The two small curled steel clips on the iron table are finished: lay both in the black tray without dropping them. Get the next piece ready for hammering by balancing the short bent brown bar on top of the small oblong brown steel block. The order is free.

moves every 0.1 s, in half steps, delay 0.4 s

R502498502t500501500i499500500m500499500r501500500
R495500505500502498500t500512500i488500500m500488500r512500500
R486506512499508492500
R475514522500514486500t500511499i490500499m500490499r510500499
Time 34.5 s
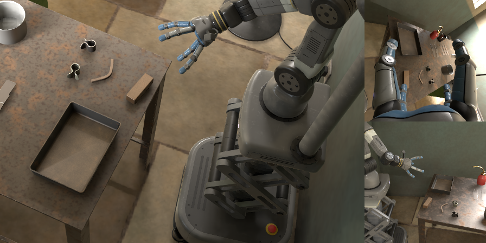C561 R535821476419548466460498592126t500427623i572500623m500572623r428500623e621749463

R466520529499520480500t500507499i490500499m500490499r510500499
R456524534497526476500t500506500i489500500m500489500r511500500
R451528537497530476500t500505500i488500500m500488500r512500500
R449532539497532476500t500505500i488500500m500488500r512500500
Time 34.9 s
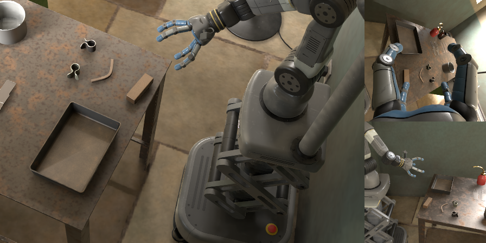C561 R532823478421553470465500594108t500439623i560500624m500560624r440500624e619749464

R451534539495534478500t500506500i488500500m500488500r512500500
R451536539495536480500t500508500i488500500m500488500r512500500
R451538539496536482500t500509500i489500500m500489500r511500500
R453538537494536485500t500509500i495500500m500495500r505500500
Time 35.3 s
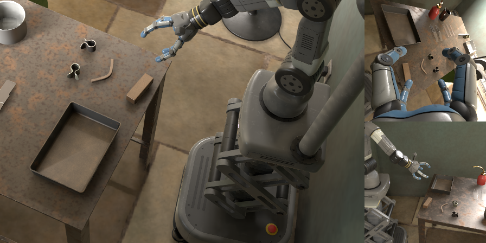C561 R521830487427567485486507599088t500447623i548500623m500548623r452500623e609750469

R453540537494538487500t500511500i495500500m500495500r505500500
R452540535495536491500t500503500i498500500m500498500r502500500
R456538532493534495500t500507499i486500497m500486497r514500497
R458540530493534495500t500505500i499500500m500499500r501500500
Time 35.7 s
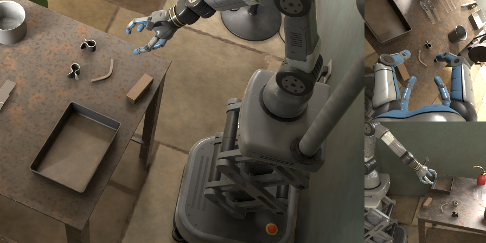C561 R511839496436576500514512598066t500456623i536500623m500536623r464500623e596754473

R456542532492534497500
R456546534490534499500
R458548534486534502500t500501500
R460548534484532504500
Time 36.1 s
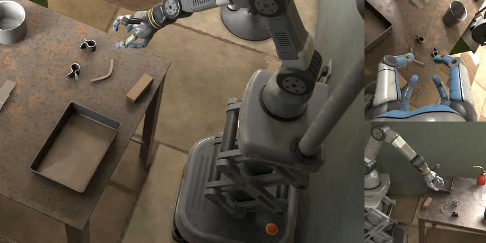C561 R501849504443581513541514590050t500465623i528500622m500528622r472500622e583761477

R461550536485530506500
R461550536483530508500
R460552534483530510500
R464548533485528510500
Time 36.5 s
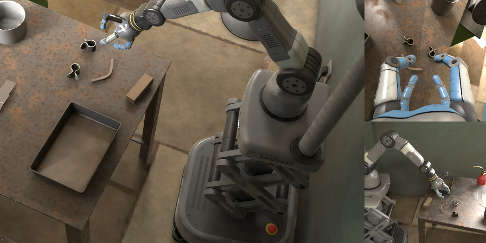C561 R491860512447582520562522576052t500467623i533500623m500533623r467500623e572772481

R470542528487524510500
R475536524489520510500
R482526517493514507500
R491514509497508505500
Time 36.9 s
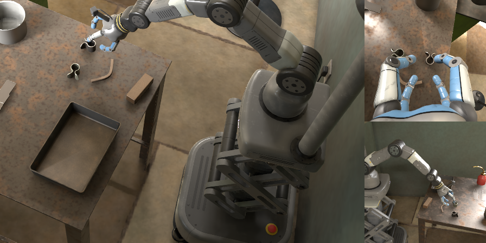C561 R482872520446582522575534557052t500467623i533500623m500533623r467500623e563785485

R499504504
hold
hold
hold
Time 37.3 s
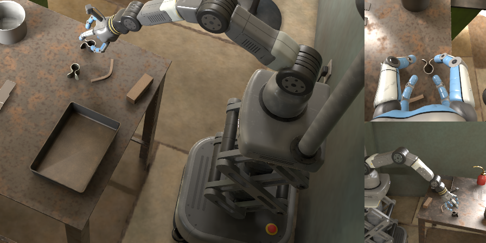C561 R477878524445580524579541546052t500467623i533500623m500533623r467500623e560794487

hold
R502496500
R502494502
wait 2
R502498500
hold
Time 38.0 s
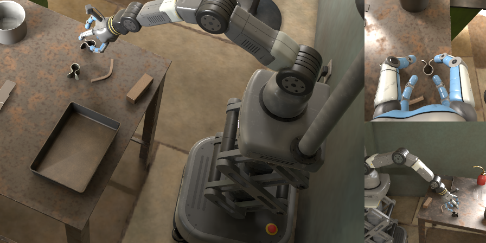C561 R477878524445580524579541546052t500467623i533500623m500533623r467500623e560794487

R504506501498502500500
R507524509
R508542513500502500500
R507552509
R505548505500502502500
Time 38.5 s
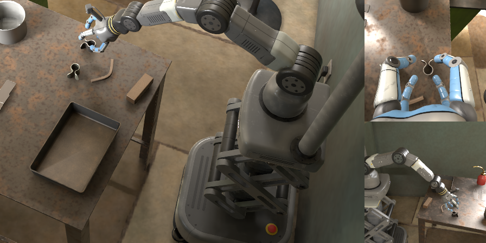C561 R477879524445580524579541545052t500467623i533500623m500533623r467500623e560794488

R505536503
R502522502t500510500i489500500m500489500r511500500
R502512500t500512500i488500500m500488500r512500500
R502512500t500512500i487500500m500488500r511500500
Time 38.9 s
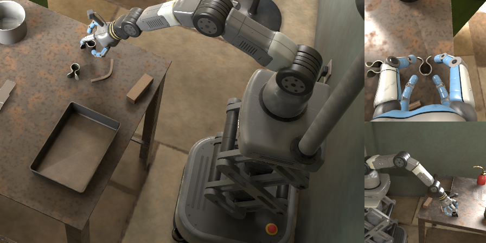C561 R478890526445580524579541545052t500467623i533500623m500533623r467500623e559801489

Rt500512500i487500500m500488500r511500500
Rt500505500i496500499m500497500r502500500
Rt500504497i491500495m500494497r506500497
Rt500509494i485500491m500488493r512500493
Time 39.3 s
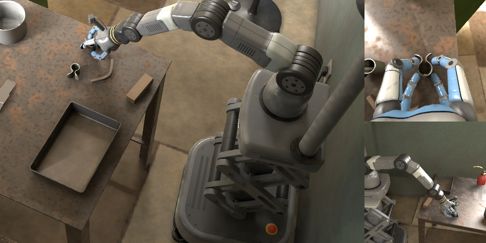C561 R478893526445580524579542545030t500478623i523500624m500521623r479500623e558804490

Rt500510493i483500490m500486492r514500492
Rt500510495i484500492r514500493
Rt500509496i485500493
hold
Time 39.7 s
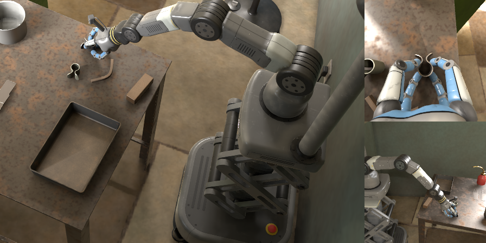C561 R478893526445580524579541545027t500479623i521500623m500519623r481500622e558804490

hold
R502480500
R502456500
R501426496t500507497i488500495m500490496r510500496
R502412486500498500500t500506497i490500496m500491496r509500496
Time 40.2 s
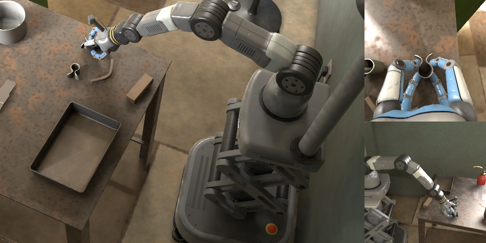C561 R478893526445580524579541544026t500480622i520500622m500519622r481500622e558805490

R498424458500492500500t500507497i488500495m500490495r511500495
R494448426500486500500t500508496i486500494m500488494r512500494
R493472406500482500500t500509496m500487494r513500494
R492490400500480500500
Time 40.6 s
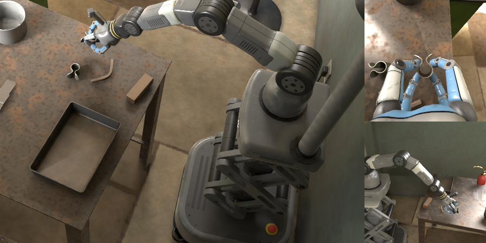C561 R478880525445580524579541545026t500480622i520500622m500519622r481500622e560794488

R492496398500480500500t500507497i488500495m500490496r511500495
R492496396498480500500t500505498i491500496m500492497r508500496
R494496396498480500500r508500497
R494496396500480500500
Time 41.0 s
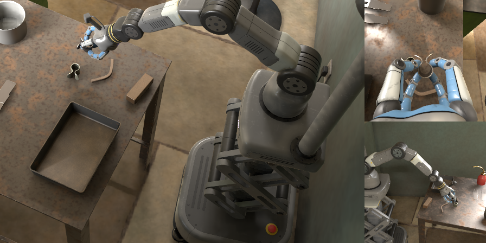C561 R476873506442580517573541555025t500480622i520500622m500519622r481500622e561786480

R492496396500480500500
R492496396500480500500
R492496396500480500500
R494496396498480500500
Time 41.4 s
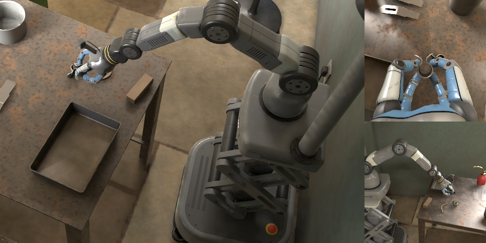C561 R473873483440580508564541565026t500480622i521500622m500519622r481500622e560784470

R494498396498480500500
R494498398500480500500t500506498i490500496m500491496r510500496
R494496396500480500500
R494498398498480500500
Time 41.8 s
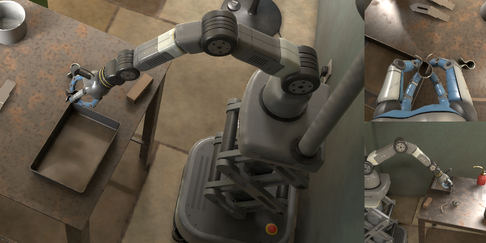C561 R471872460440580499553541574026t500480622i521500622m500519622r481500622e559785461

R493512408498482500500
R495528424500486502500
R498536454500492502500t500507496i488500495m500489495r511500494
R500534484t500506497i490500496m500491496r510500495
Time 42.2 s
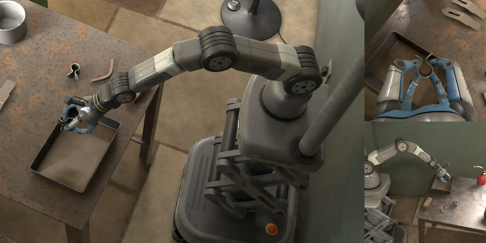C561 R468873437441580490542541581026t500480622i521500622m500519622r481500622e558789452

R504520497i491500497m500492497r509500496
R504504501t500505498
hold
hold
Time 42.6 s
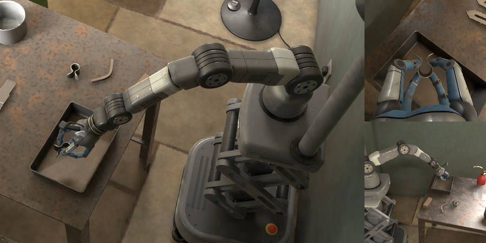C561 R467881426441580487536541584026t500480622i521500622m500519622r481500622e556798446

hold
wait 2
R503496504
hold
hold
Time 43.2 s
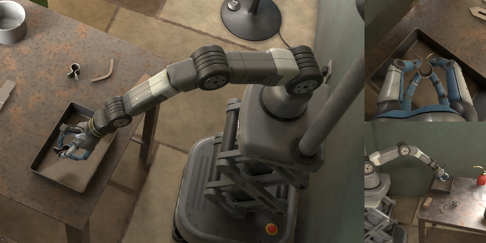C561 R467881426441580486536541584026t500480622i521500623m500519622r481500622e556798446

hold
R502514502
R502532502500498498500
R500536502
R502534502
R504526501
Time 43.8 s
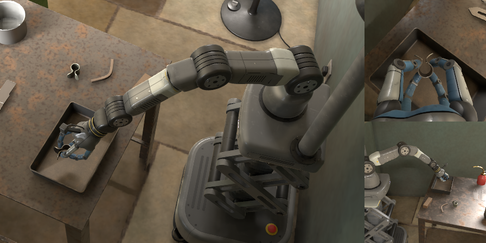C561 R467882426441580486536541584026t500480622i521500623m500519622r481500622e556799446

R504516501
hold
hold
R502498502
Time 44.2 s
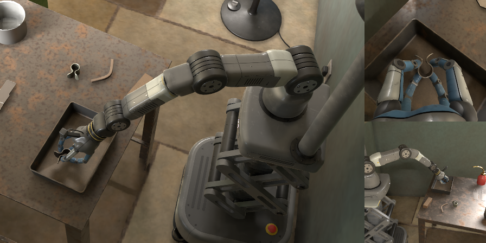C561 R467890426442580486536541584026t500480622i521500623m500519622r481500622e554805446

hold
hold
hold
Rt500503499i495500498m500496498r504500498
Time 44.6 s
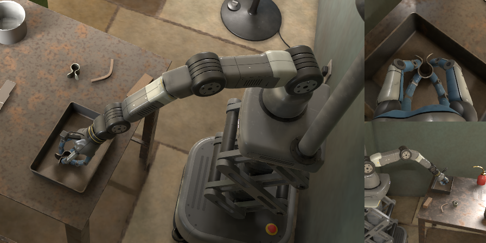C561 R467892426442580486536541584026t500480622i521500623m500519622r481500622e554806446

Rt500501500i499500500m500499500r501500500
Rt500498500i502500500m500502500r498500500
Rt500496500i504500500m500504500r496500500
Rt500492500i508500500m500510500r491500500
Rt500491500i508500500m500510501r490500501
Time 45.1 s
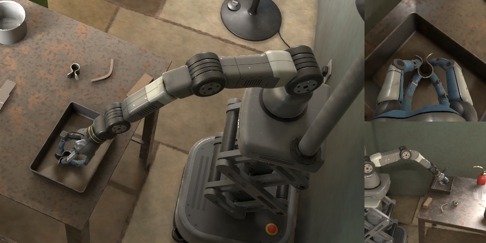C561 R467892426442580486536541584027t500479622i522500623m500519622r481500622e554806446

Rt500495500m500509501r490500501
Ri502500500m500508501r491500501
R502490500t500498500i503500500m500510501r489500501
R502474500i502500500m500510501r489500502
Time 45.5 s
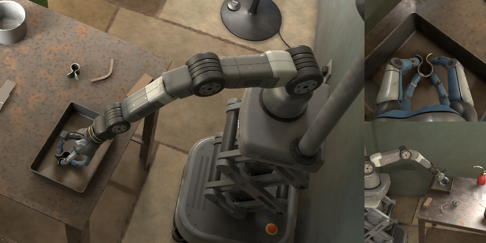C561 R467891426442580486536541584040t500472623i528500623m500525622r475500622e554806446

R501446506m500506501
R502420514502498502500m500499500r500500501
R501422538506498501500r504500500
R500444571512496498500m500497500
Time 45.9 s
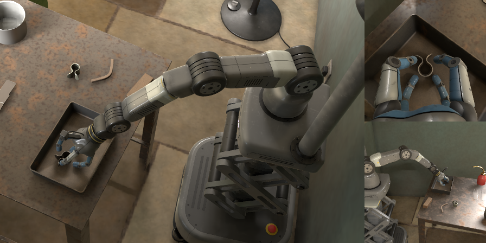C561 R467889426442580486536541584053t500468623i532500623m500534623r465500623e555804446

R497468595518494496500
R499488605522492495500
R499498607522488495500
R499500607523486495500
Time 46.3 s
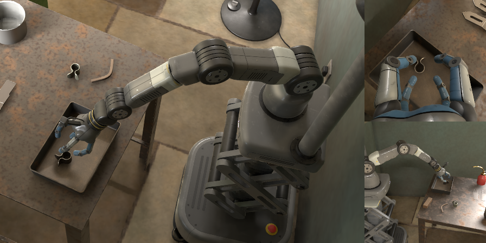C561 R467874437443581490534535587053t500468623i533500623m500534623r466500623e557793451

R499500607523486493500
R499502607523486493500
R499502607521486493500
R499500607519486491500
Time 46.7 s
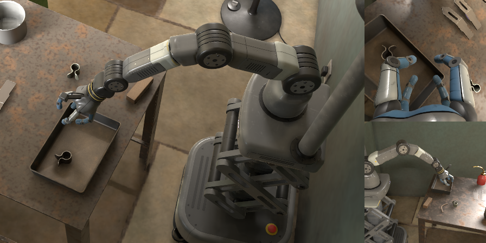C561 R467874458447585497528521594052t500468623i533500623m500533623r467500623e557791460

R499500605517488492500
R498502601513492492500
R500506587509496495500
R500510561508498497500
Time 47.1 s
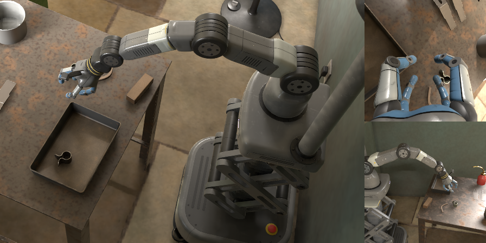C561 R467875482453588505518504598052t500468623i533500623m500533623r467500623e555795470

R501508534
R502502512
R502500502500500500500
hold
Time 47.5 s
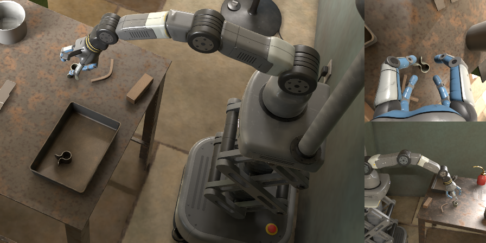C561 R467877500457590510513496599052t500468623i533500623m500533623r467500623e554803478

hold
R503516504500504500500
R503538506498506500500
R503552506498506500500
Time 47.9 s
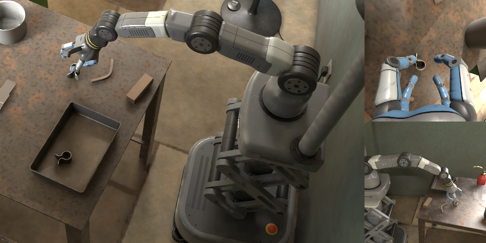C561 R467877502457590510513495599052t500468623i533500623m500533623r467500623e554805479

R505554503
R504542501500502502500
R502528502t500505501i494500500m500494500r506500500
R502516502500502500500t500511501i488500500m500488500r513500500
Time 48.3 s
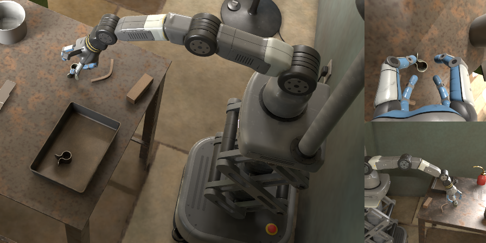C561 R467887503458590511517496599052t500468623i533500623m500533623r467500623e553811479

R502512502t500511500i488500500m500488500r512500500
R502508500t500513500i488500500m500488500r511500501
Rt500504500i488500500m500487500r510500501
Rt500503498i494500497m500494497r502500499
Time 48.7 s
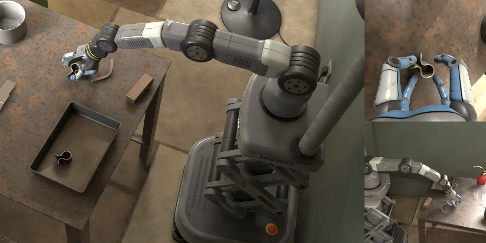C561 R467892503458590512518496598039t500475624i526500623m500526623r476500623e553816479

Rt500507495i488500493m500488493r508500495
Rt500512493i483500489m500483489r513500491
Rt500511495i484500491m500483491
Rt500509496i485500493
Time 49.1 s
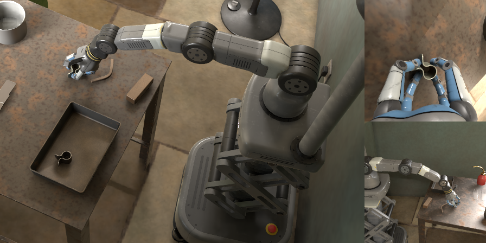C561 R467893503458590512518496598030t500478624i522500625m500522625r482500624e553817479

Rm500484493
hold
hold
R502476500
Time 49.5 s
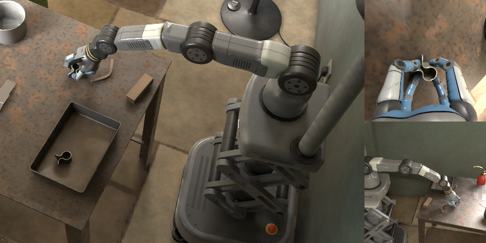C561 R467893503458590512518496598028t500480622i520500622m500522623r482500622e553818479

R502450500
R503422494500498500500
R505408481500496500500t500506498i491501496m500488495r507501497
R511426448500490500500i491501496
R514456415500484500500i490501496r508501497
R516480399500482500500i491501496
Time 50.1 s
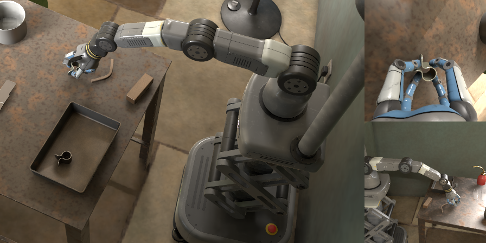C561 R467884502458590511518496598028t500480622i520500622m500522623r483500621e554809479

R517490393498480500500
R517496393498480500500
R518496395500480500500i490501496r509501496
R517496393500478500500i491501496r508501496
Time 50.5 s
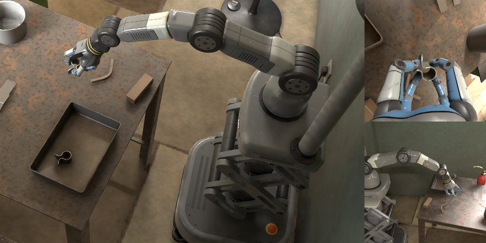C561 R469873486456590507507496600028t500480623i520500622m500522623r482500622e556794471

R517500393500478500500
R516512401500480500500
R514526415498484498500i491501497r508501496
R511536448498490498500
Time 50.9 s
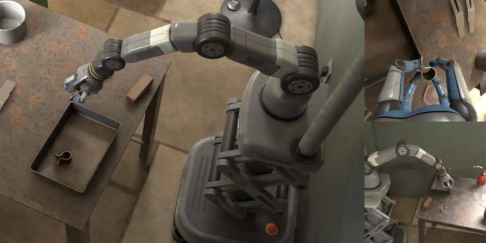C561 R471873465456590501494496600028t500480623i520500622m500522623r482500622e557789461

R505536481
R504524497i491501497r508501497
Ri491501496r508501496
Ri491501496r508501496
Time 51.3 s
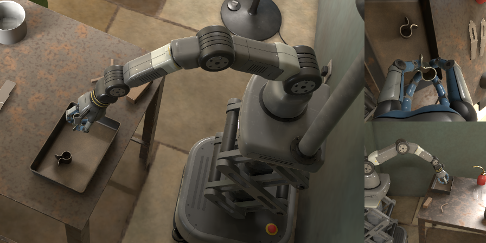C561 R474877444457590495480496598028t500480623i520500622m500522623r482500622e557792453

Ri491501496r508501496
R502498502i491502497r508501497
R502514502500498502500i491502497r508502497
R502528502i491502497r508502497
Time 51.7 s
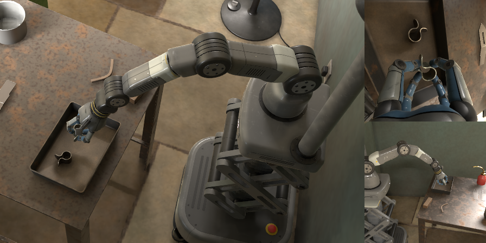C561 R474882443457590494479496598028t500480623i520500622m500522623r482500622e556794453

R503534504i491502496m499488495r508502496
R501532504i491502496m499488495r508502496
R502524502i491502496m499488495r508502496
R502514502i492502497m499488495r508502497
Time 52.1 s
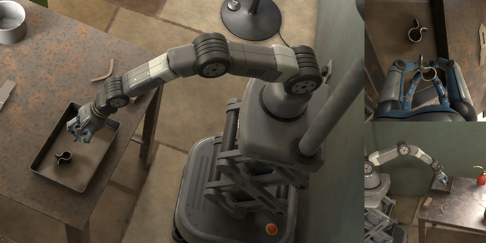C561 R474885443456590494478496598028t500480623i520500623m500522623r482500622e556796453

R502506502i492502497m499488495r508502497
Ri492502497m499488495r508502497
Ri491502496r508502496
Ri491502496r508502496
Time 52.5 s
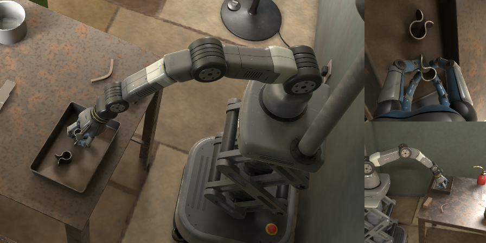C561 R474891443456590494478496598028t500480623i520500622m500522623r482500622e554800453

Rt500504498i493502497m499491496r506501497
Rt500501499i498501499m500497499r502501499
Rt500499500i501500500m500501500r499500500
Rt500497500i503500500m500503500r497500500
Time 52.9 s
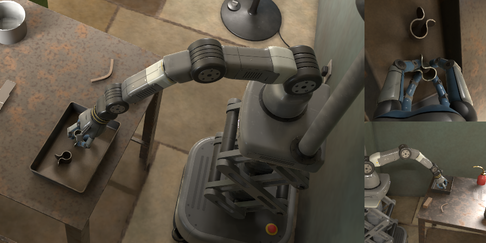C561 R474892443456590494478496598028t500480623i520500622m500522623r482500621e554801453

Rt500495500i505500500m500505500r495500500
Rt500489501i510500500m500509500r488500501
Rt500490500i508500500m500507500r490500501
Rt500495500i505500500m500503500r491500502
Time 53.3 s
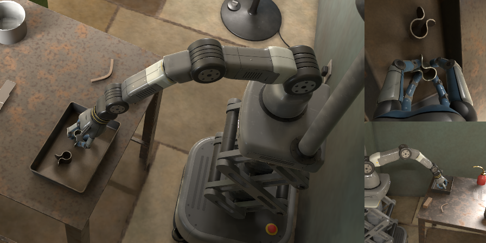C561 R474892443456590494478496598032t500479622i522500623m500524623r481500622e554801453

Rt500499500r491500502
Rr490500502
R502496502t500499500i502500500m500502500r487500502
R504480501r486500502
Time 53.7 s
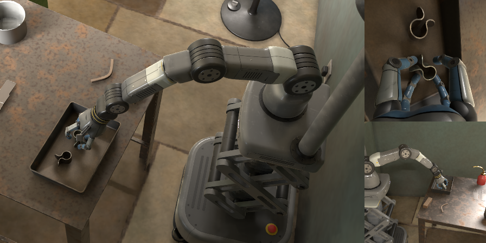C561 R474891443456590494478496598049t500469623i531500623m500531623r475500621e554801453

R504460501r487500502
R503432510500500500500t500499500r496500501
R507414523501500496500r503500500
R518432554505502489500r506500499
R524460584508504485500t500503500i497500500m500497500r506500499
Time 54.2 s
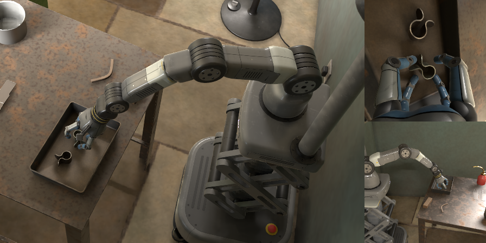C561 R474887443456590494478496598051t500468623i532500623m500532623r463500623e555797453

R526484599507502481500r505500500
R529496603507502477500t500501500i498500500r502500500
R529500605507502475500t500505499i492500498m500491498r508500498
R529502605504500473500t500502500i498500500m500497500r503500500
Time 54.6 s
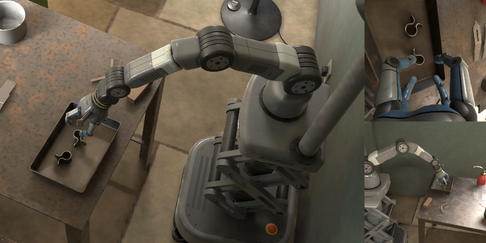C561 R477874451461592497479495598052t500467623i532500623m500533623r465500623e558787458

R529502605503500475500t500506499i492500498m500492498r508500498
R529504605501502476500t500498501i503500501m500504501r498500501
R528508599499504478500r498500501
R527516591499506482500
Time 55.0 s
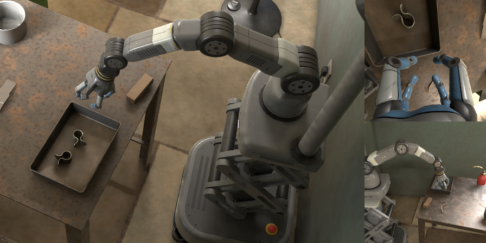C561 R484874477480598501479495598040t500472622i527500622m500526622r472500622e557790469

R519526562498504488500
R510532531499500494500
R503520510
R502504502
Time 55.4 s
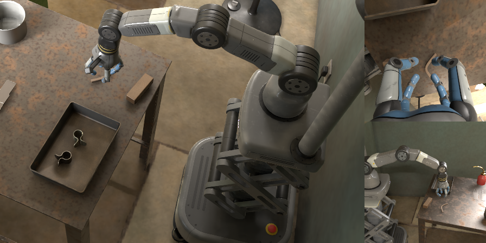C561 R491876498497600501482499598044t500471623i528500623m500529623r471500623e556799480

hold
hold
hold
hold
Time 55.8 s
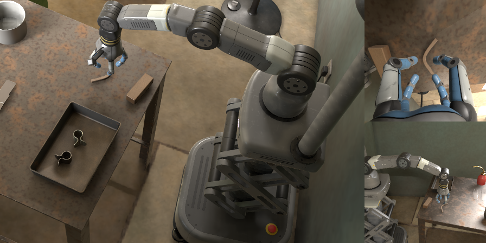C561 R492881502500600500482500598046t500471623i529500623m500530623r471500623e555805482

R502498500
hold
R502500500
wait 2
R502496500
R502508502500502500500
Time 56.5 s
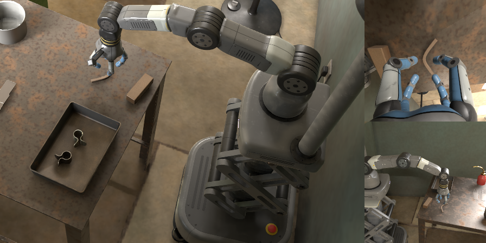C561 R492881502499600500482500598046t500471623i529500623m500530623r471500623e555804482

R503530504500508498500
R503548506500510498500
R503554506500508500500
R503546504
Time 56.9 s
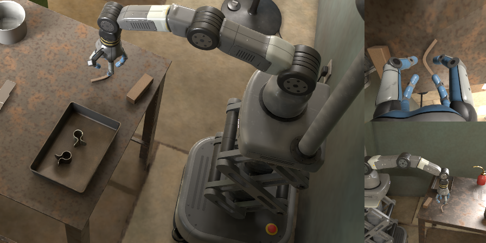C561 R492883502500600500483500599046t500471623i529500623m500530623r471500623e555805482

R502530500
R502516500
hold
R502508500
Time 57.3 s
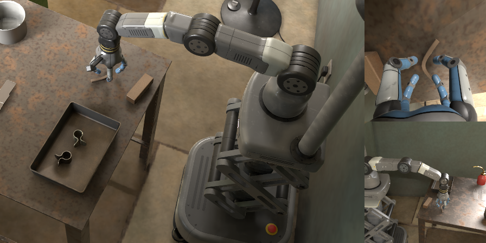C561 R492893503500600500488500599046t500471623i529500623m500530623r471500623e554815482

Rr499500501
hold
Rt500512500i489500501m500489501r511500501
hold
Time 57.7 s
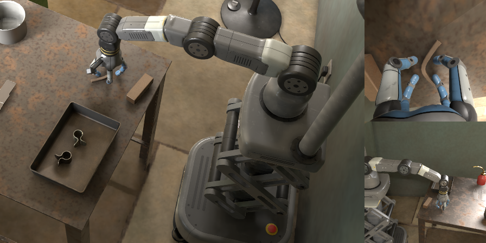C561 R492894503500600501488499599045t500471623i529500623m500529623r471500623e554816482

Rt500513500i488500500m500488500r512500500
Rt500506499m500487499r512500499
Rt500504500i493500499m500494500r505500500
Rt500499500i494500500m500495500r505500500
Rt500502499i497500499m500498499r501500499
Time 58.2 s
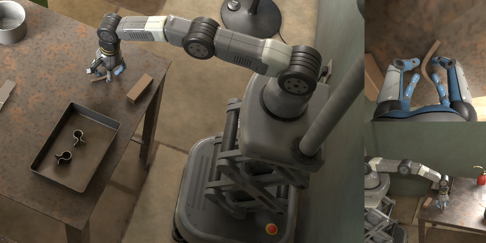C561 R492894503500600501488499599026t500482624i520500624m500521624r480500623e554816482

Rt500505498i494500497m500493497r507500497
Rt500507497i494500496m500493496r508500496
Rm500493497
hold
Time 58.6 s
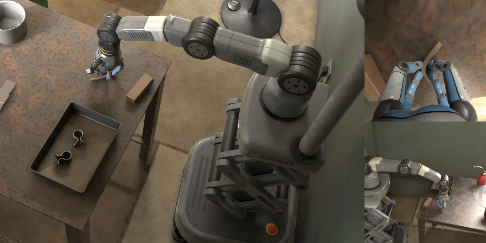C561 R492894503500600501488499599018t500484623i515500624m500515623r485500623e554816482

hold
R504494501m499495498
R504478501
R502452502
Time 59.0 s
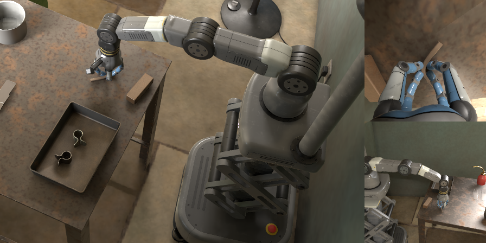C561 R492894503500600500488500599014t500486622i513500622m500513622r486500622e554817482

R506434497i496499499m499495498r507499497
R525430488500498500500i496499499m499495498r507499497
R545434478i496499499m499495498r507499497
R568454466500496500500i496499498m499495498r507499497
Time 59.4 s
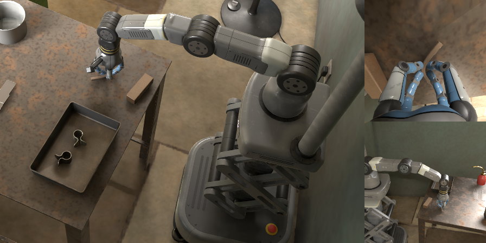C561 R492890503500600500488500599014t500486623i513500622m500513622r486500622e554812482

R587478458500494500500i496499498m498495498r507499497
R595496454500492498500i496499498m498495498r508499497
R589502457500492498500i496499498m498495497r508499496
R566512469i496499498m498495497r508499496
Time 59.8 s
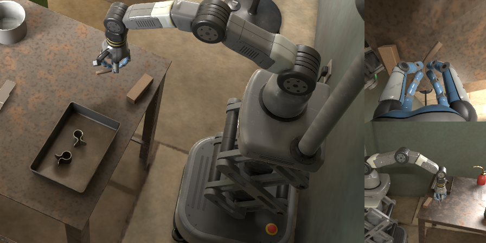C561 R501877498499600500486500599014t500486623i513500623m500513622r486500622e560789480

R540522482500498498500i496499498m498495497r508499496
R517518494500498498500i496499498m498495498r507499497
R508508499i497499498m498495498r507499497
Ri497499498m498495498r507499497
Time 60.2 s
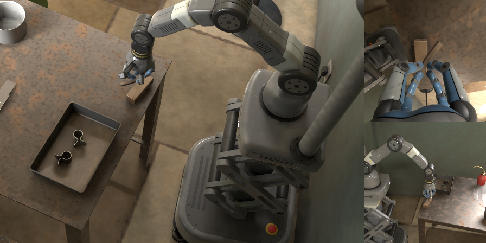C561 R519879488499600500480500598014t500486623i513500622m500513622r486500622e567775475

Ri497499498m498495497r508499496
Rt500506497i497499498m498495497r508499496
R500506502i497499499m498495498r508499496
R498520502i497499499m498496498r508499496
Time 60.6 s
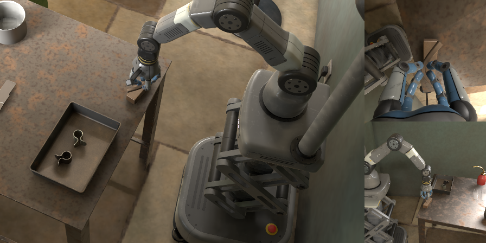C561 R520881487500600500480500598014t500486623i513500622m500513622r486500622e567776475

R498522502i497498499m498496498r508499496
R500518502i496498499m498495498r508499497
R502514502i497498499m498495498r508499497
R502510500i497498498m498495498r508498496
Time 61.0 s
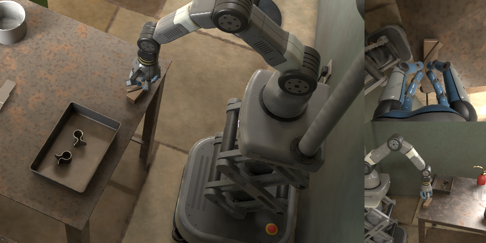C561 R520884487500600500480500598014t500486622i514500622m500513622r486500622e566777475

R502504500i497498498m498495498r508498496
Ri497498499m497495498r508498496
R502498502i497498499m497495498r508498496
Ri497498499m497495498r508498496
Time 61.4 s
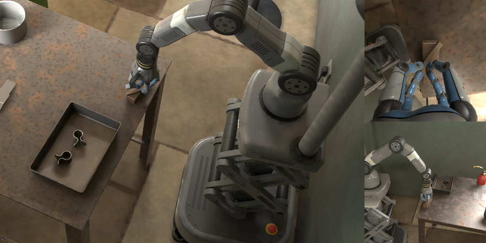C561 R520887488500600500480500598014t500486622i513500622m500513622r486500622e564780476

Ri497498499m498496498r507498497
Rt500502499i499499500m499498499r503499499
Rt500499500i501500500m500501500r499500500
Rt500497500i503500500m500503500r497500500
Rt500496500i505500500m500505500r496500500
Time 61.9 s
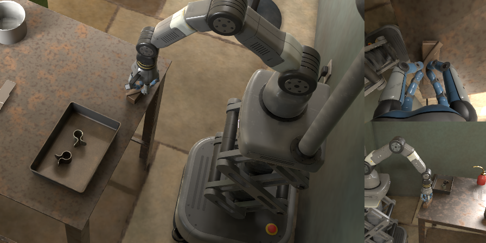C561 R520887488500600500480500598014t500486622i514500622m500513622r486500622e564780476

Rt500492500i509500500m500510500r492500500
Ri509500500m500510500r492500500
Ri506500500m500506500r495500500
Rt500497501i504500501m500504501r496500501
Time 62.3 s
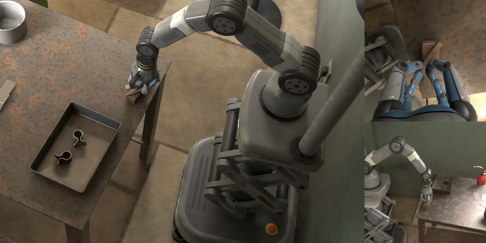C561 R520887488500600500480500598019t500483623i516500623m500515622r483500623e564780476

R502490500t500492501i509500501m500508501r491500501
R502476500t500492500
R502454502501502506500i506500500
R502434502502502512500m500503500
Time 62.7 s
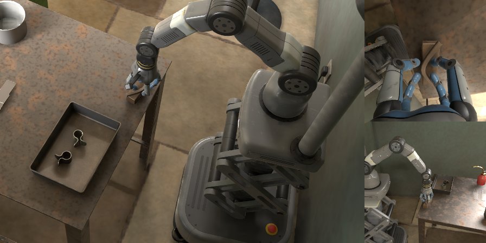C561 R520887488500600500480500598036t500476623i524500623m500524623r476500623e564780476

R504430501506500525500
R506434501510500541500
R506440501511500547500
R506444503511500547500
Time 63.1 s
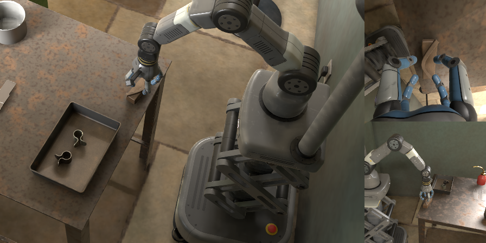C561 R520878488496600501480498598049t500468623i531500623m500531623r469500624e569773475

R506452503509502537500
R504460501505502523500
R502474502502500512500
hold
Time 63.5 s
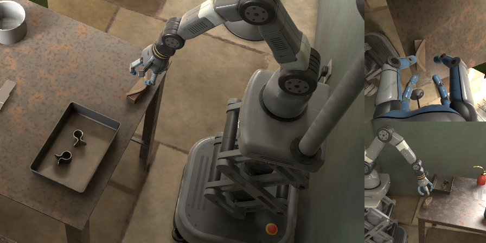C561 R520865487463593509483484597050t500468623i531500623m500532623r468500624e583760472

hold
hold
hold
hold
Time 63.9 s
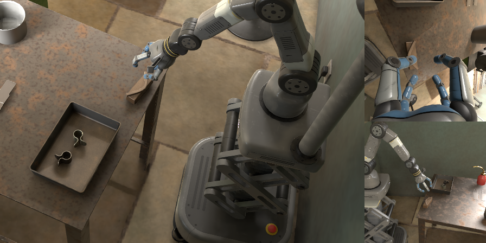C561 R520860488453588511485480597050t500468623i531500623m500532623r468500624e588757470

hold
hold
hold
hold
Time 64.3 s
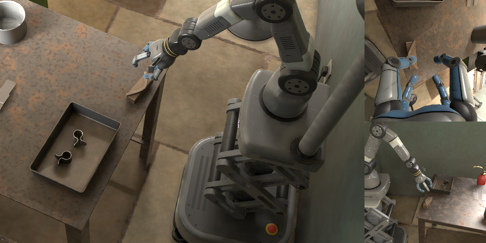C561 R520860488454588511485480597050t500468623i531500623m500532623r468500624e588757470

hold
hold
hold
hold
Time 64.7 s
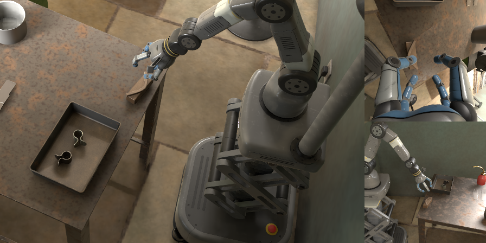C561 R520860488454588511485480597050t500468623i531500623m500532623r468500624e588757470

done
